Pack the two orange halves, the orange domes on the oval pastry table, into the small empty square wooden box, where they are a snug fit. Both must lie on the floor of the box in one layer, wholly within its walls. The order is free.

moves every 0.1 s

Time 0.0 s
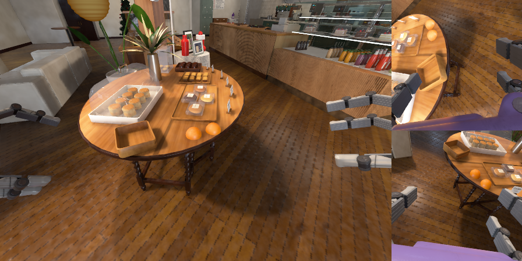C536 R568551315425549544546491588128e629584234 L425558312563565544522539411128e369573223

hold
R500502500 L500502500
R500508501e500506499 L500508500e495498494
R500515501e501512499 L500515501e492500491
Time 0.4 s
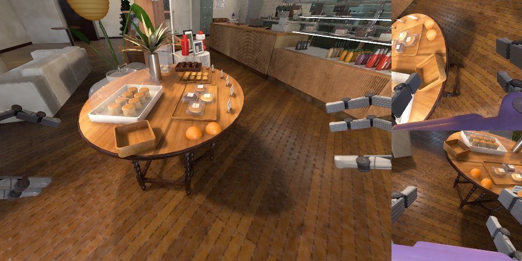C536 R568552315425549544546491588128e629583233 L425558311563565544522539411128e368570221

R500520500e500518499 L500521501e492506492
R500525501499500500500e499522498 L499526501e494511492
R500527501e498523498 L499527500499500500500e495514493
R499523500e499521499 L500523500e496515496
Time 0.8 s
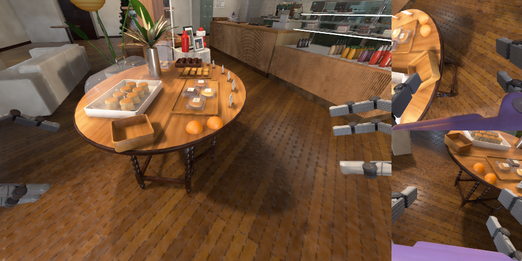C536 R569553312425549544546492588128e629583229 L426559309562565543522539410128e366565215

R500520500e499520500 L500520500e496515497
R500520500e499520500 L500520500e496515497
R500520500e499520500 L500520500e496516498
R500520500e499520501 L500520500e496516499
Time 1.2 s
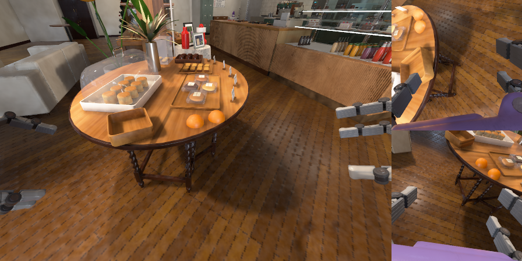C536 R569551309425549544546492588128e629582226 L427559306562565543522539410128e365562211

R500519500e499520502 L500518500e496516499
R500519500e499521502 L500519500e497517499
R500518500e499520501 L500518500e497516499
R500517500e499519501 L500517500e497515499
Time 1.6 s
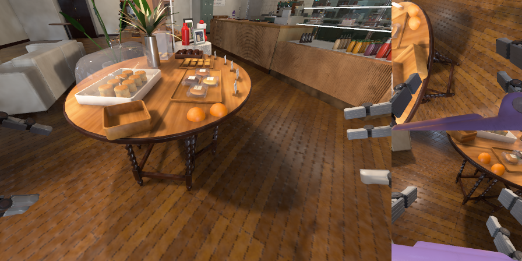C536 R570550306425549544546492588128e630581223 L427557302562565543522539410128e365559207

R500516499501500500500e499518500 L501516499501500500500e497514498
R500513499e501517502 L501513499e496513499
R500507499e502511503 L500506499e497506500
Le498499499
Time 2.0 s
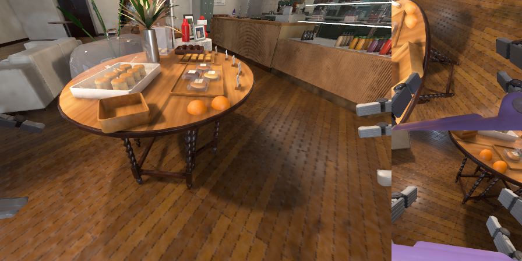C536 R571546302425549545546491588128e631579221 L428552299562565544522539411128e364555204

hold
hold
hold
R500500500
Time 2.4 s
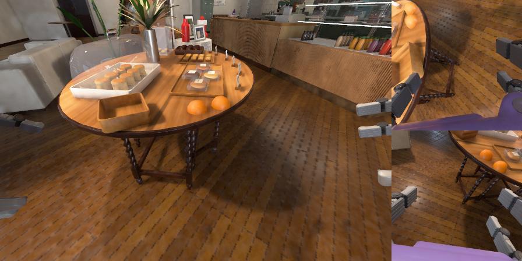C536 R571546302425549544546491588128e631579221 L428553299562565544522539411128e364555204

L500500500
R499501501499500501500
R497502502498499502500
R494502504497498502500e499503510
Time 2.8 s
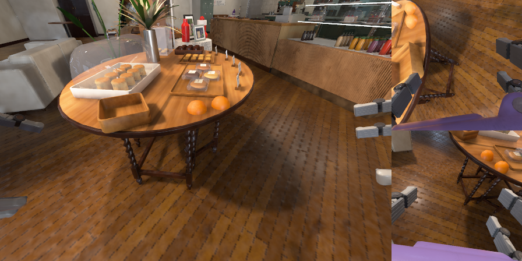C536 R570546303424548543546494589128e631579222 L428553299562565544522539411128e364555204

R491503505495498503500e498505515
R488504506494498504500e498505517
R485504507493498505500e497505519
R483504509491497505500e497504523
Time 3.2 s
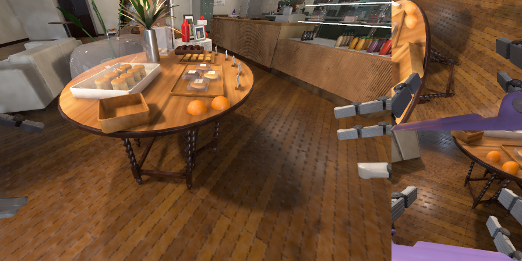C536 R564548306419547535543506590128e630582229 L428553299562565544522539411128e364555204

R481505509489496505500e496504527
R478505510488496505500e495505530
R475504510487496504500e495503532
R473504510486495504500e494501534
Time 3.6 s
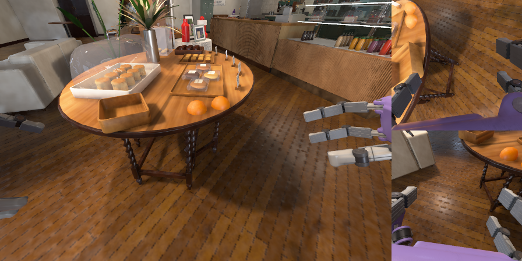C536 R554550310414547520535526590128e628583242 L428553299562565544522539411128e364555204

R471505510485495503500e492500536
R470505511485496501500e490499538
R470505512486496500500e488498538
R470505514487497499500e486498538
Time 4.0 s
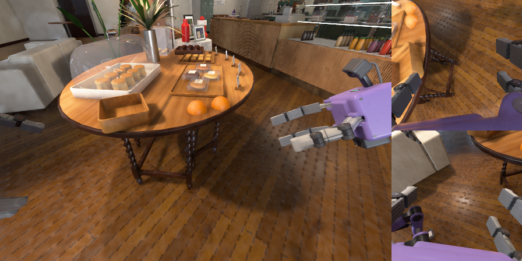C536 R541552316412548503528547584128e624582259 L428553299562565544522539411128e364555204

R470506517490497498500e484499537
R470506520493498498500e482499537
R469505521495498497500e480498537
R467504521495498496500e479496537
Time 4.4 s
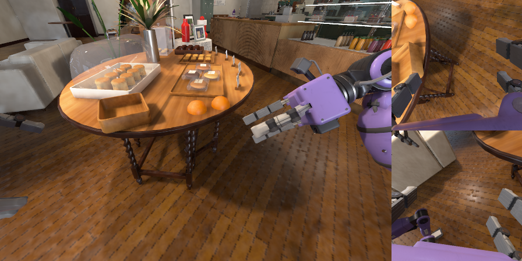C536 R527555324414551493527555579128e616581276 L428553299562565544522539411128e364555204

R466504520496499496500e478493535
R466504520497499494500e478490534
R466504519497499493500e478486534
R466503519498500492500e478484533
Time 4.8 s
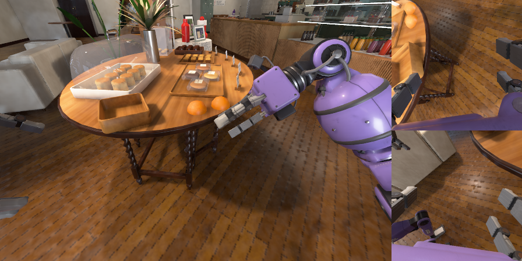C536 R512557333420559487531558576128e607576292 L428553299562565544522539411128e364555204

R467503519499502491500e478481531
R469501518500502490500e478478529
R472501518500503490500e479475527
R474501519501504490500e481473524
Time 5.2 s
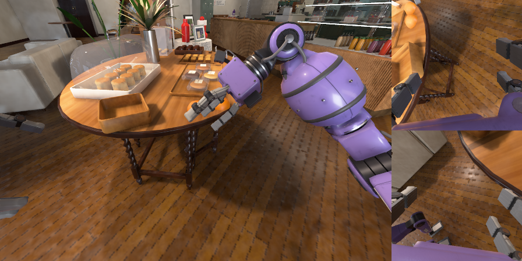C536 R499558341430571488542553574128e597566305 L428553299562565544522539411128e364555204

R477500520502505489500e481472522
R481498520503505489500e482470520
R484498520504506489500e484468517
R488497521505507489500e486468514
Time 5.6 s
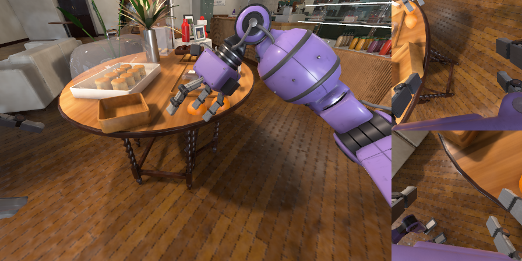C536 R491557350443582496556542572128e588553314 L428553299562565544522539411128e364555204

R491495522506508489500e487467512
R495493523506509489500e489468509
R498492523506509490500e489468507
R501490523506509491500e491469505
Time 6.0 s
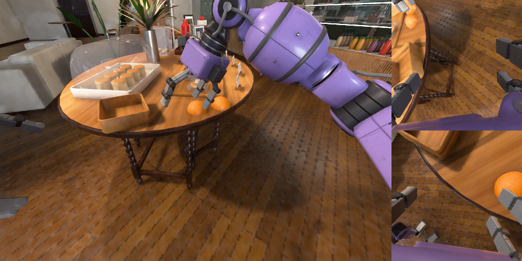C536 R489554360458590509570526566128e583539319 L428553299562565544522539411128e364555204

R504489523507509492500e494471503
R506488522507509492500e494473502
R508487520506509492500e493473501
R509487519506509493500e496475499
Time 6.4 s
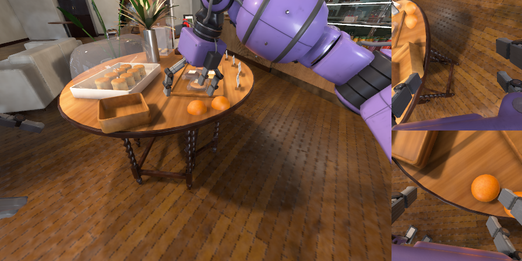C536 R493549369471593522581511557128e579527320 L428553299562565544522539411128e364555204

R510487518506508495500e498477498
R510488517506508495500e498481498
R510487515506507495500e498484498
R509488512505507496500e498486498
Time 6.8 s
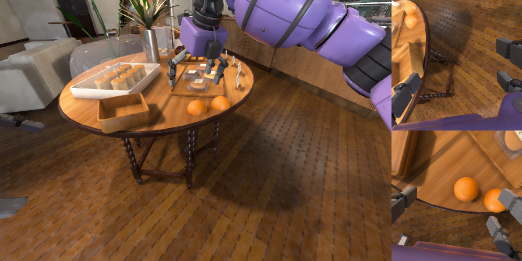C536 R497543376481593533588501548128e578518319 L428553299562565544522539411128e364555204

R509489511504506497500e500486497
R508491509503505498500e499488498
R507493508503504498500e501491498
R505494506
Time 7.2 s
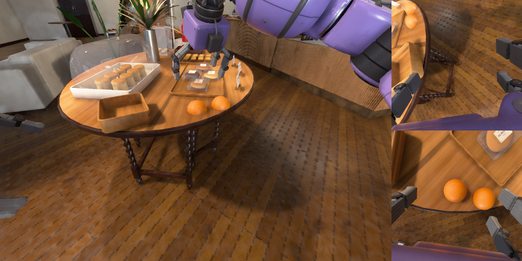C536 R500540380487592538591496542128e578512318 L428553299562565544522539411128e364555204

R503496503501501499500
hold
hold
hold
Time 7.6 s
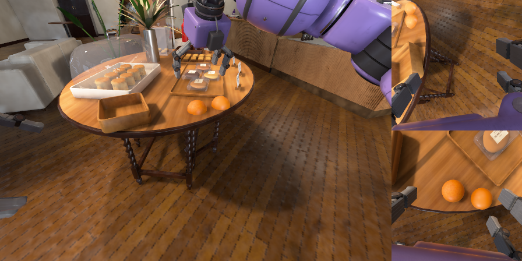C536 R501539380488591539591495541128e578512318 L428552299562565544522539411128e364555204

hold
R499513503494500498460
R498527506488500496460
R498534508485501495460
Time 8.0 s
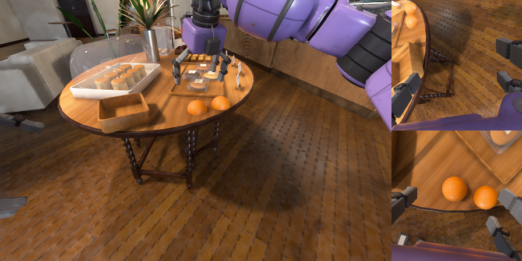C536 R500546382491596527591497542124e574513320 L428553299562565544522539411128e364555204

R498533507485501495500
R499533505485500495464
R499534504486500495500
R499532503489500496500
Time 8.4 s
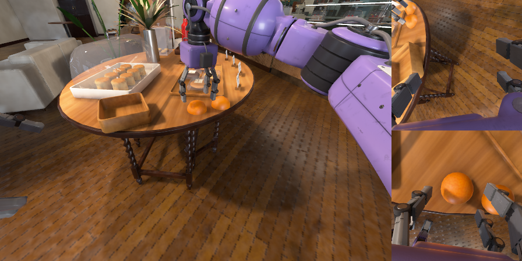C536 R500561384498600505591500542088e562518324 L428553299562565544522539411128e364555204

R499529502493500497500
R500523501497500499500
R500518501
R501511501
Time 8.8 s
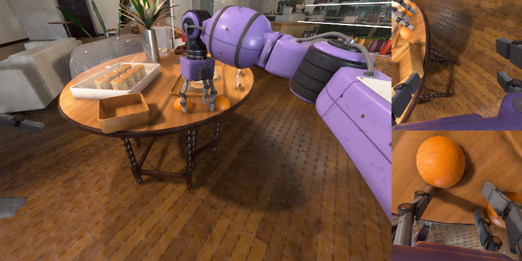C536 R500571385500600500591500542082e558523325 L428552299562565544522539411128e364555204

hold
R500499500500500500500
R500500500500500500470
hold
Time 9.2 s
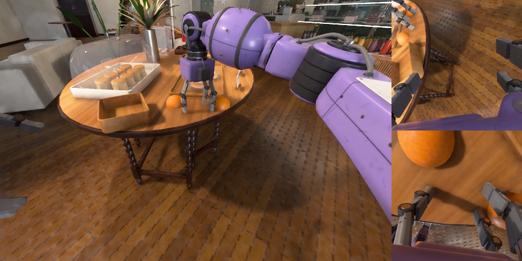C536 R500571385500600500591500542082e558524326 L428553299562565544522539411128e364555204

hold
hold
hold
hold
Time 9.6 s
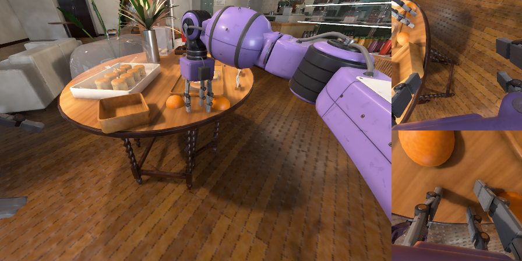C536 R500570385500600500591500542052e558523326 L428553299562565544522539411128e364555204

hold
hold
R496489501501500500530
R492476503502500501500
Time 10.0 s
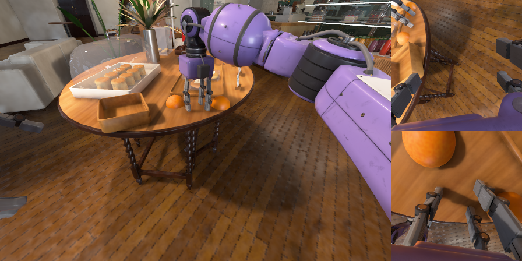C536 R499567385500600501591500542052e557522325 L428553299562565544522539411128e364555203

R483469507504500502500
R474473511506500502500
R468482514507501503500
R466491514506500503500
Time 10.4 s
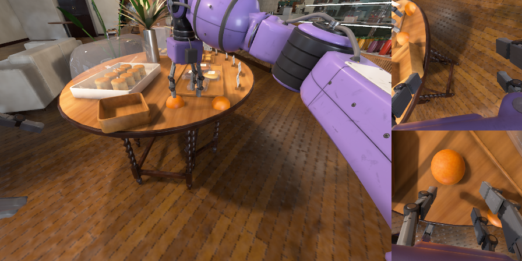C536 R487557390496600509591500542081e548517326 L428553299562565544522539411128e364555204

R470497513505500502500
R474500511505500502500
R486501507
R496501502
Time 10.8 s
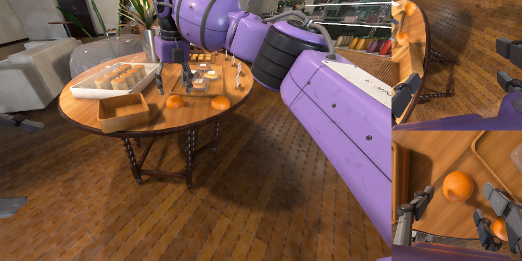C536 R479557394494599514591500542082e538516325 L428553299562565544522539411128e364555204

R500500500
hold
R500502501
R499511503495500498500
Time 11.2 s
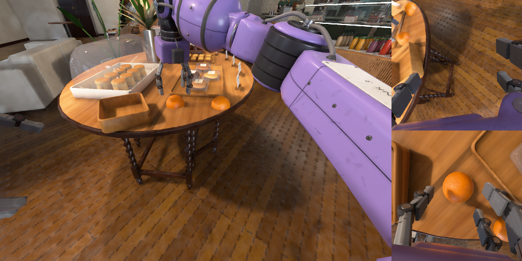C536 R479557394494599513591500542082e538517325 L428553299562565544522539411128e364555204

R499520505490500495500
R498524504491500496500
R499523503495500497500
R501519503
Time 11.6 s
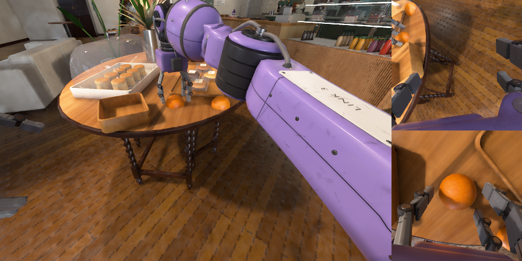C536 R478567396499600501591500542082e520519323 L428552299562565544522539411128e363555204

R499515501
R500508500
hold
R500499500
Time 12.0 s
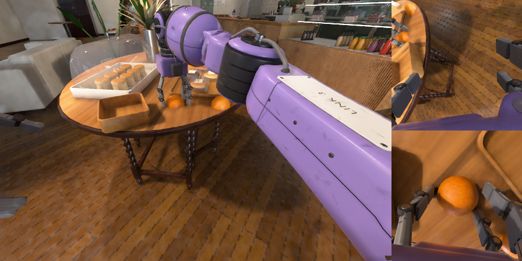C536 R478570396500600502591500542082e521521323 L428552299562565544522539411128e364555204

R499500500500500500470
hold
R500500500
hold
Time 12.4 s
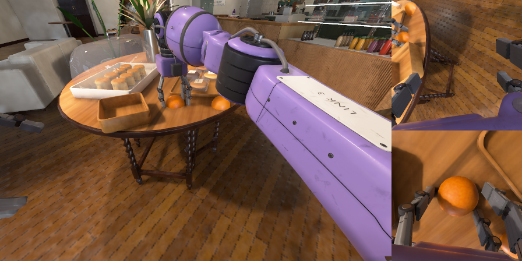C536 R478570396500600502591499542076e521521323 L428553299562565544522539411128e364555204

hold
hold
hold
hold
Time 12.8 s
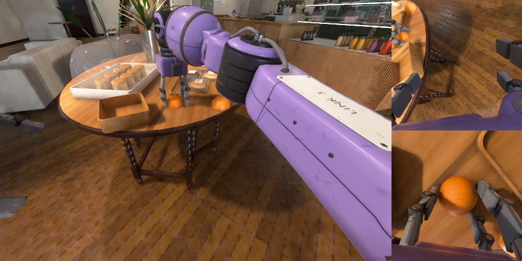C536 R478570396500600502591499542063e521521323 L428553299562565544522539411128e364555204

hold
R498490500
R495477498500500501500
R487467494504500503500
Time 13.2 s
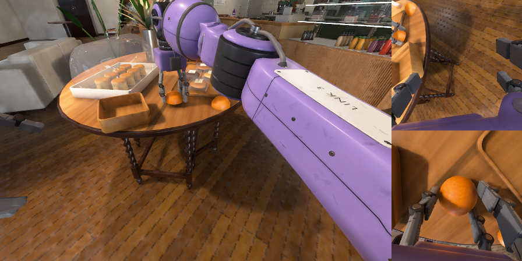C536 R476564395498600502591500542063e518519322 L428553299562565544522539411128e364555204

R480465490507500505500
R472468487510500508500
R463472482512500511500
R457476478513499512500
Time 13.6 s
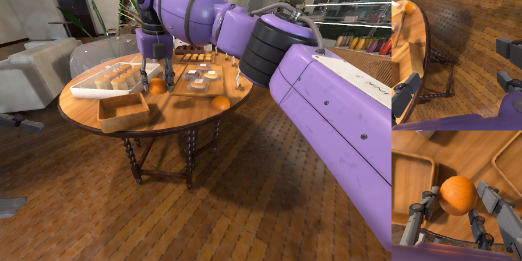C536 R463550389486597520591504542063e531514324 L428553299563565544522539411128e364555204

R454481477512499512500
R453486477510499510500e502495499
R454490477508500507500
R458492479505500504500
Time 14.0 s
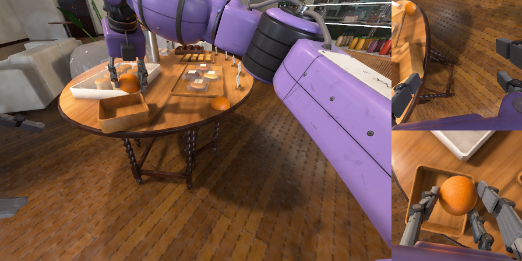C536 R442545379474591533589509544063e532512324 L428553299562565544522539411128e364555204

R464495482
R477497489
hold
R500499500500500501500
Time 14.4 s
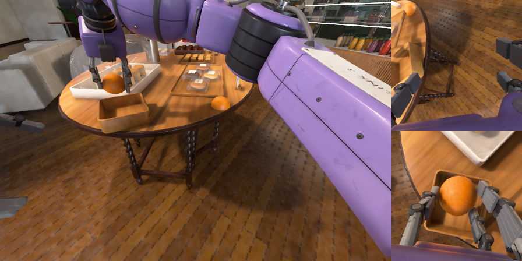C536 R434544375474590534589509544063e525511322 L428553299562565544522539411128e364555204

hold
R500501500
R497507503496500497500
R494517507490500492500
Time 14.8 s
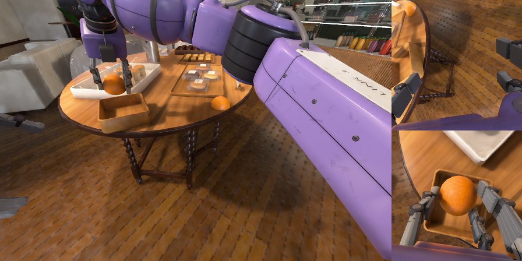C536 R434546376476593529590509544063e523512322 L428553299562565544522539411128e363555204

R493524506488500490500
R496524502489500491500
R500521501492500492500
R499521501496500495500
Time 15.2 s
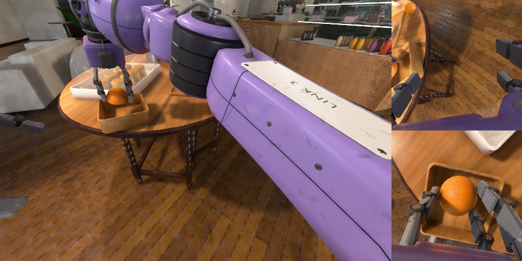C536 R432556377488598514590505543063e502514314 L428553299562565544522539411128e364555204

R496523502499500498500
R496522503
R496519502
R497515501
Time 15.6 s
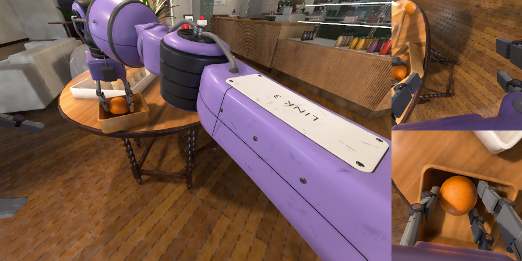C536 R431565378489599513590504543063e498518312 L428553299562565544522539411128e364555204

R498511501500500500510
R499506500500500500507
hold
hold
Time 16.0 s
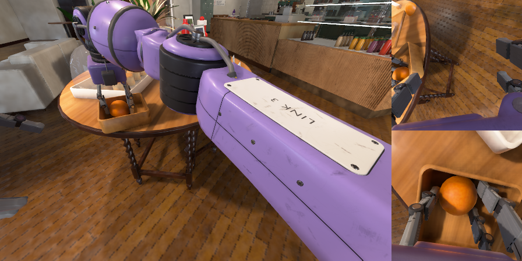C536 R430567378490599514590504543067e497520313 L428553299562565544522539411128e364555204

hold
hold
hold
hold
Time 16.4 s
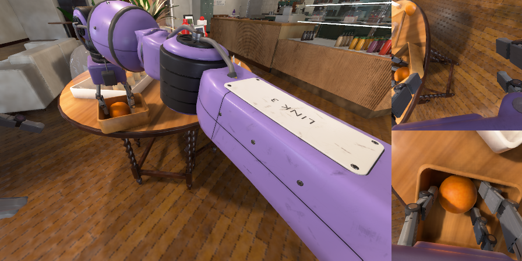C536 R430567378490599514590504543070e497520313 L428553299562565544522539411128e364555204

hold
hold
R501490499
R503478497
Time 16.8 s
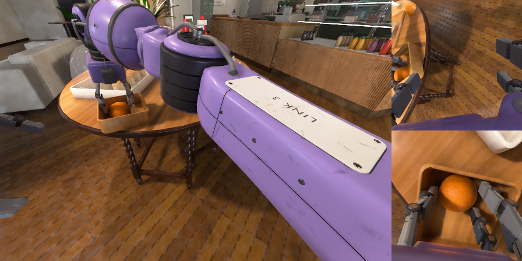C536 R431565378490599513590504543070e498519312 L428553299562565544522539411128e364555203

R506467495
R509464494501500500512
R518469499504501500500
R528478504508502499500
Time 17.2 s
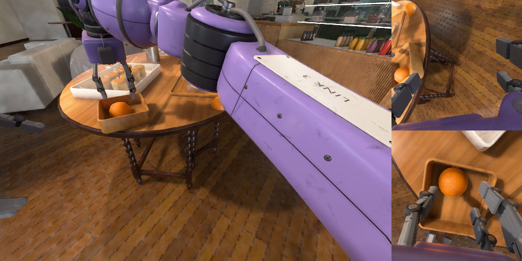C536 R437551377490598519591501542071e506512316 L428553299563564544522539411128e364555204

R540486509511503499500
R547491510512504499500
R552494511512504499500
R552497511510503499500
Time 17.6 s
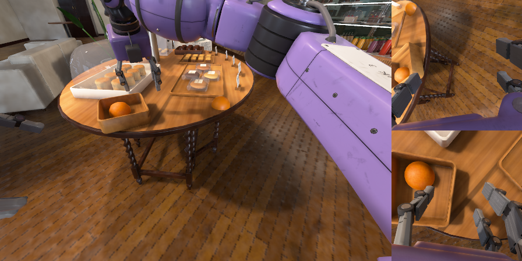C536 R457547381493592537593493536082e533510323 L428553299563564544522539411128e364555204

R553500511506502499500
R552501510
R552501510
R552502510
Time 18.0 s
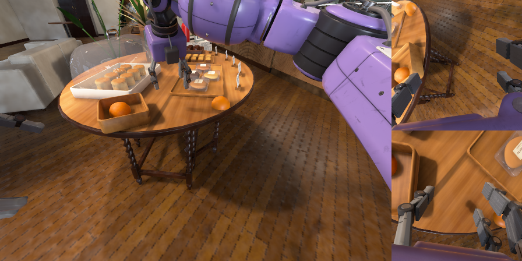C536 R480547385494591541593491535082e555511324 L428553299563564544522539411128e364555204

R552504510
R551506510
R550507510e538502490
R550508509497500499500
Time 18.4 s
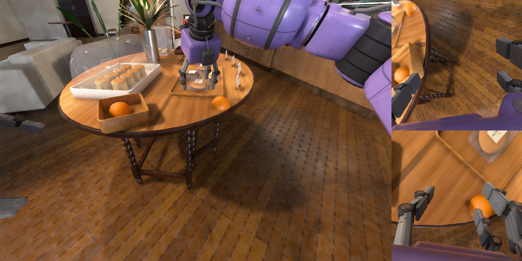C536 R503550389494591540593491535082e573513320 L428553299563565544522539411128e364555204

R546509508492500499500
R541511507486500498500
R534514506483500497500
R530516504484500497500
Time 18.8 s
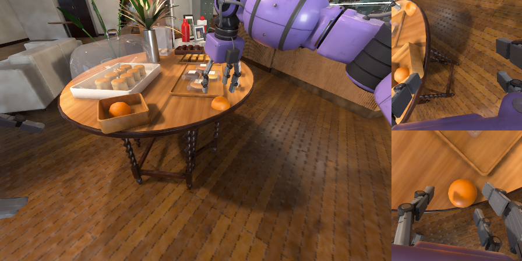C536 R520555392496598520593496537082e578515319 L428553299562565544522539411128e364555204

R519512502489500498500
R508505501
hold
hold
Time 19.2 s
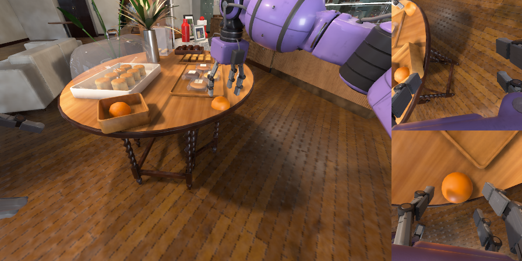C536 R523557392497599514593498537082e576516320 L428553299562565544522539411128e364555204

R500511502494500498500
R499521504489500497500
R498526504491500498500
R500524503495500499500
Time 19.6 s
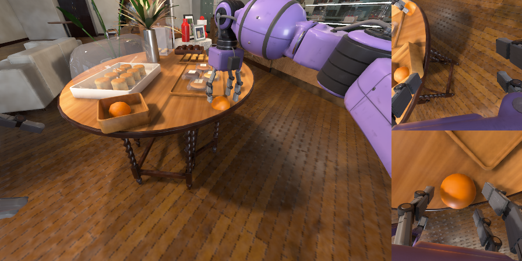C536 R523566393500600501593500537082e569519323 L428553299562565544522539411128e364555203

R501519501
R499515500
R500508500
hold
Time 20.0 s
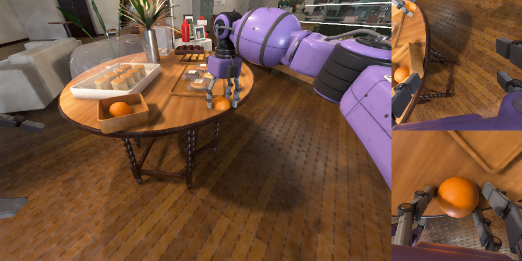C536 R523571394500600501593500537082e568522323 L428553299562565544522539411128e364555204

hold
R499500500500500500470
hold
hold
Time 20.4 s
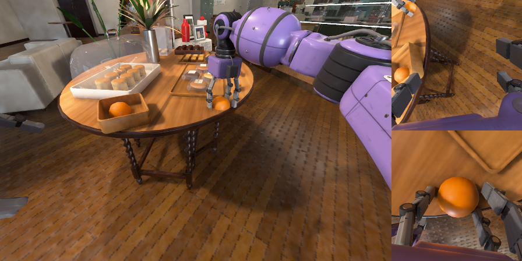C536 R523571394500600501593500537074e568522323 L428553299562565544522539411128e364555204

hold
hold
hold
hold
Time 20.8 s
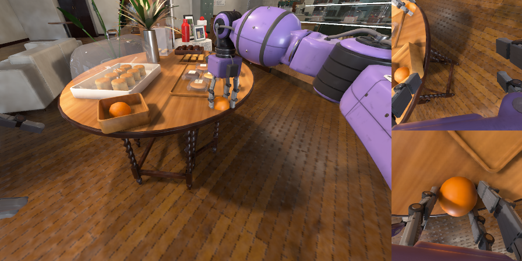C536 R523570394500600501593500537063e568522323 L428553299562565544522539411128e364555204

hold
R498492500
R493480498
R481470493503500502500
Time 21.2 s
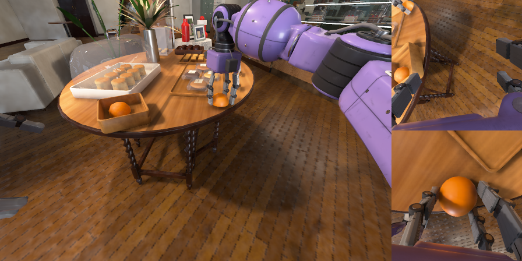C536 R521565393499600501593500537063e567520323 L428553299562565544522539411128e364555203

R470467489507499504500
R462471486509498506500
R457477485510498508500e507490496
R454483484510498509500
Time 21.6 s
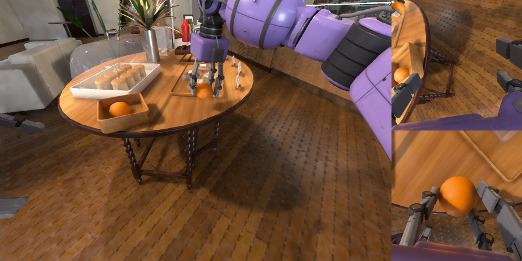C536 R503554387490598516592503540063e569515322 L428553299562565544522539411128e364555204

R453485483511498509500
R452488483511498509500
R451490483510498508500
R451493482508499506500
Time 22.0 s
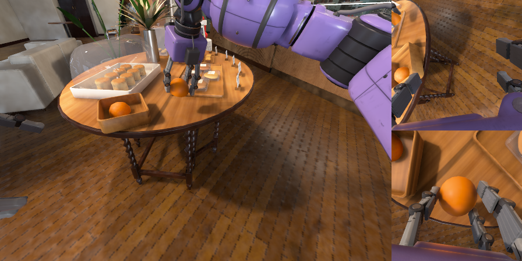C536 R482549379479593530590507543063e568514322 L428553299562565544522539411128e364555204

R451494482505499505500
R451494482e470493504
R451495482
R452496481501500500500
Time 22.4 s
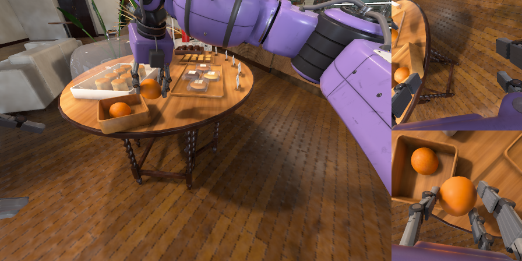C536 R461547372476591533590508544063e555513324 L428553299562565544522539411128e364555204

R454498483
R460498485
R468499487
R482499493
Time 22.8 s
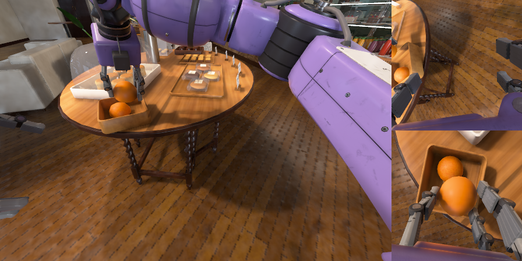C536 R444547366476591533590508544063e540511324 L428553299562565544522539411128e364555204

R494499498
hold
R501500500
hold
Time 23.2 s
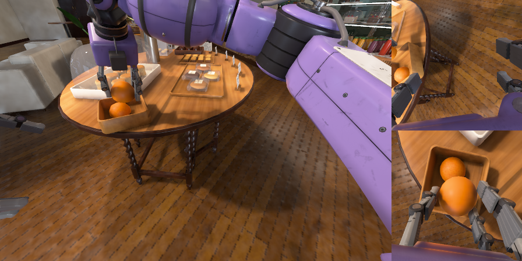C536 R444546365475591534590508544063e538511324 L428553299562565544522539411128e364555204

R500500500
R499503502496500498500
R496509505490500493500
R494515505487500489500
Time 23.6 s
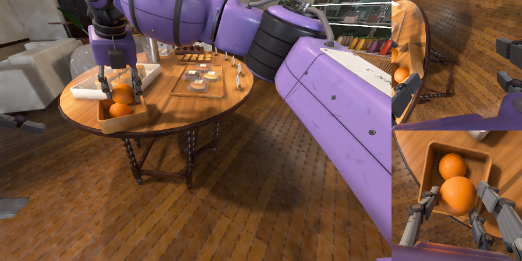C536 R443549367482595524590507543063e533512324 L428553299562565544522539411128e364555204

R495518503486500488500
R498518502486500489500
R500517501486499489500
R501519499490499491500
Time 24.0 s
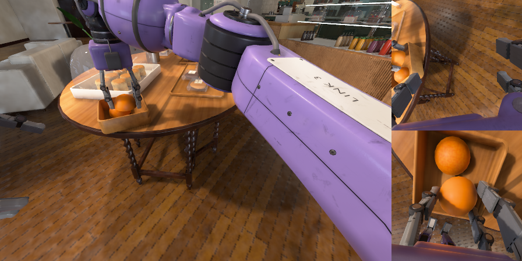C536 R442557367498600502590501543063e512513319 L428553299562565544522539411128e364555204

R503521497496500495500
R505522498
R505520499
R503518498
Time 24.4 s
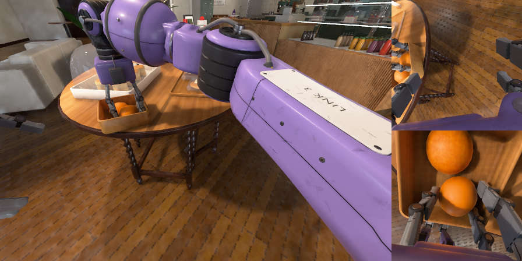C536 R444567366501600500590499543063e512518320 L428553299562565544522539411128e364555204

R502514499
R502509500
hold
hold
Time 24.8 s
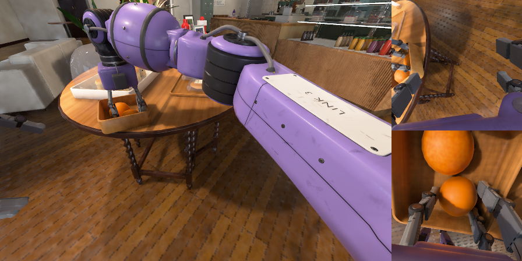C536 R444570366500600500590500543063e514520321 L428553299562565544522539411128e364555204

R501502500500500500510
R501502500500500500506
hold
hold
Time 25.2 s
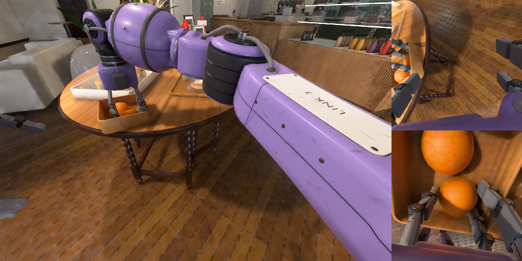C536 R444570366500600500590500543068e514520321 L428553299562565544522539411128e364555204

hold
hold
R500495500
R499485501
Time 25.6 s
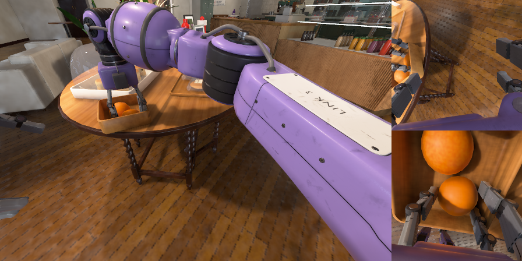C536 R444568366500600500590500543069e514520321 L428553299562565544522539411128e364555203

R498472501
R497464501
R500462499502500502531
R505464496507500505500
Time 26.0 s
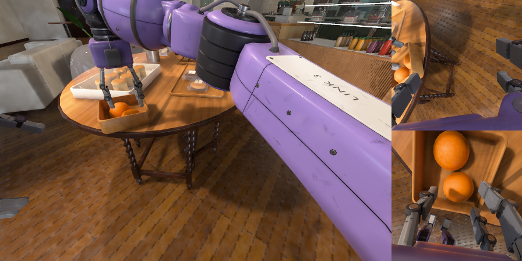C536 R444553366498600503590501543069e512513318 L428553299562565544522539411128e364555204

R513468491511500508500
R519472484512500510500
R523476479512500510500
R524479478511500510500
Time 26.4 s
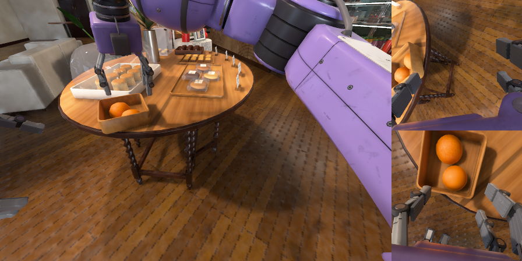C536 R452541359484596522590505544099e536508323 L428553299563564544522539411128e364555204

R523481479510500509500
R520483482509500507500
R513488487506500505500
R506495494
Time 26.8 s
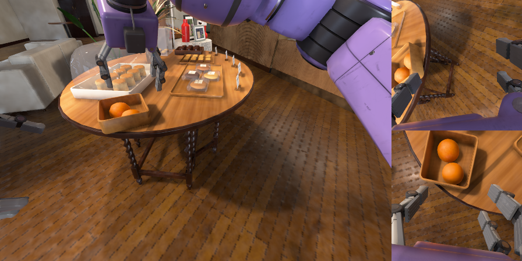C536 R460535352475590534589508544100e554506323 L428553299563565544522539411128e364555204

R501500499
hold
hold
hold
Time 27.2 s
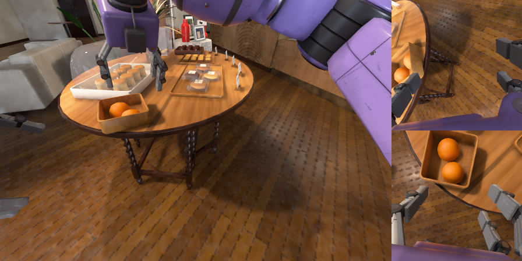C536 R460535352475591533589508544100e554506323 L428553299562565544522539411128e364555204

R500500500
hold
hold
hold
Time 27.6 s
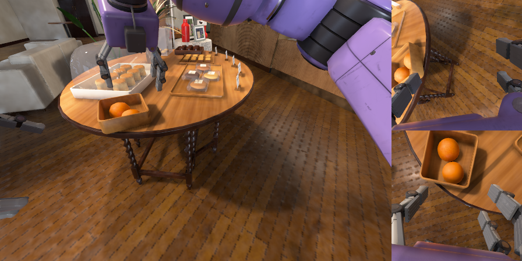C536 R460535352475591533589508544100e554506323 L428553299562565544522539411128e364555204

hold
hold
hold
hold
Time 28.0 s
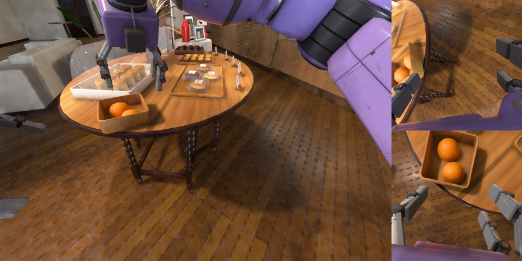C536 R460535352475591533589508544100e554506323 L428553299562565544522539411128e364555204

hold
hold
hold
hold
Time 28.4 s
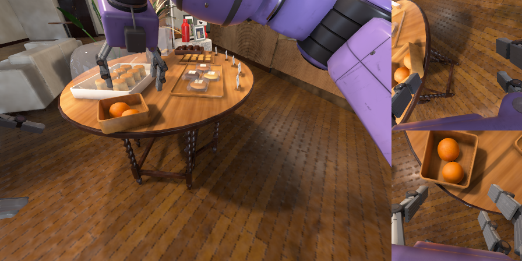C536 R460535352475591533589508544100e554506323 L428553299562565544522539411128e364555204

done
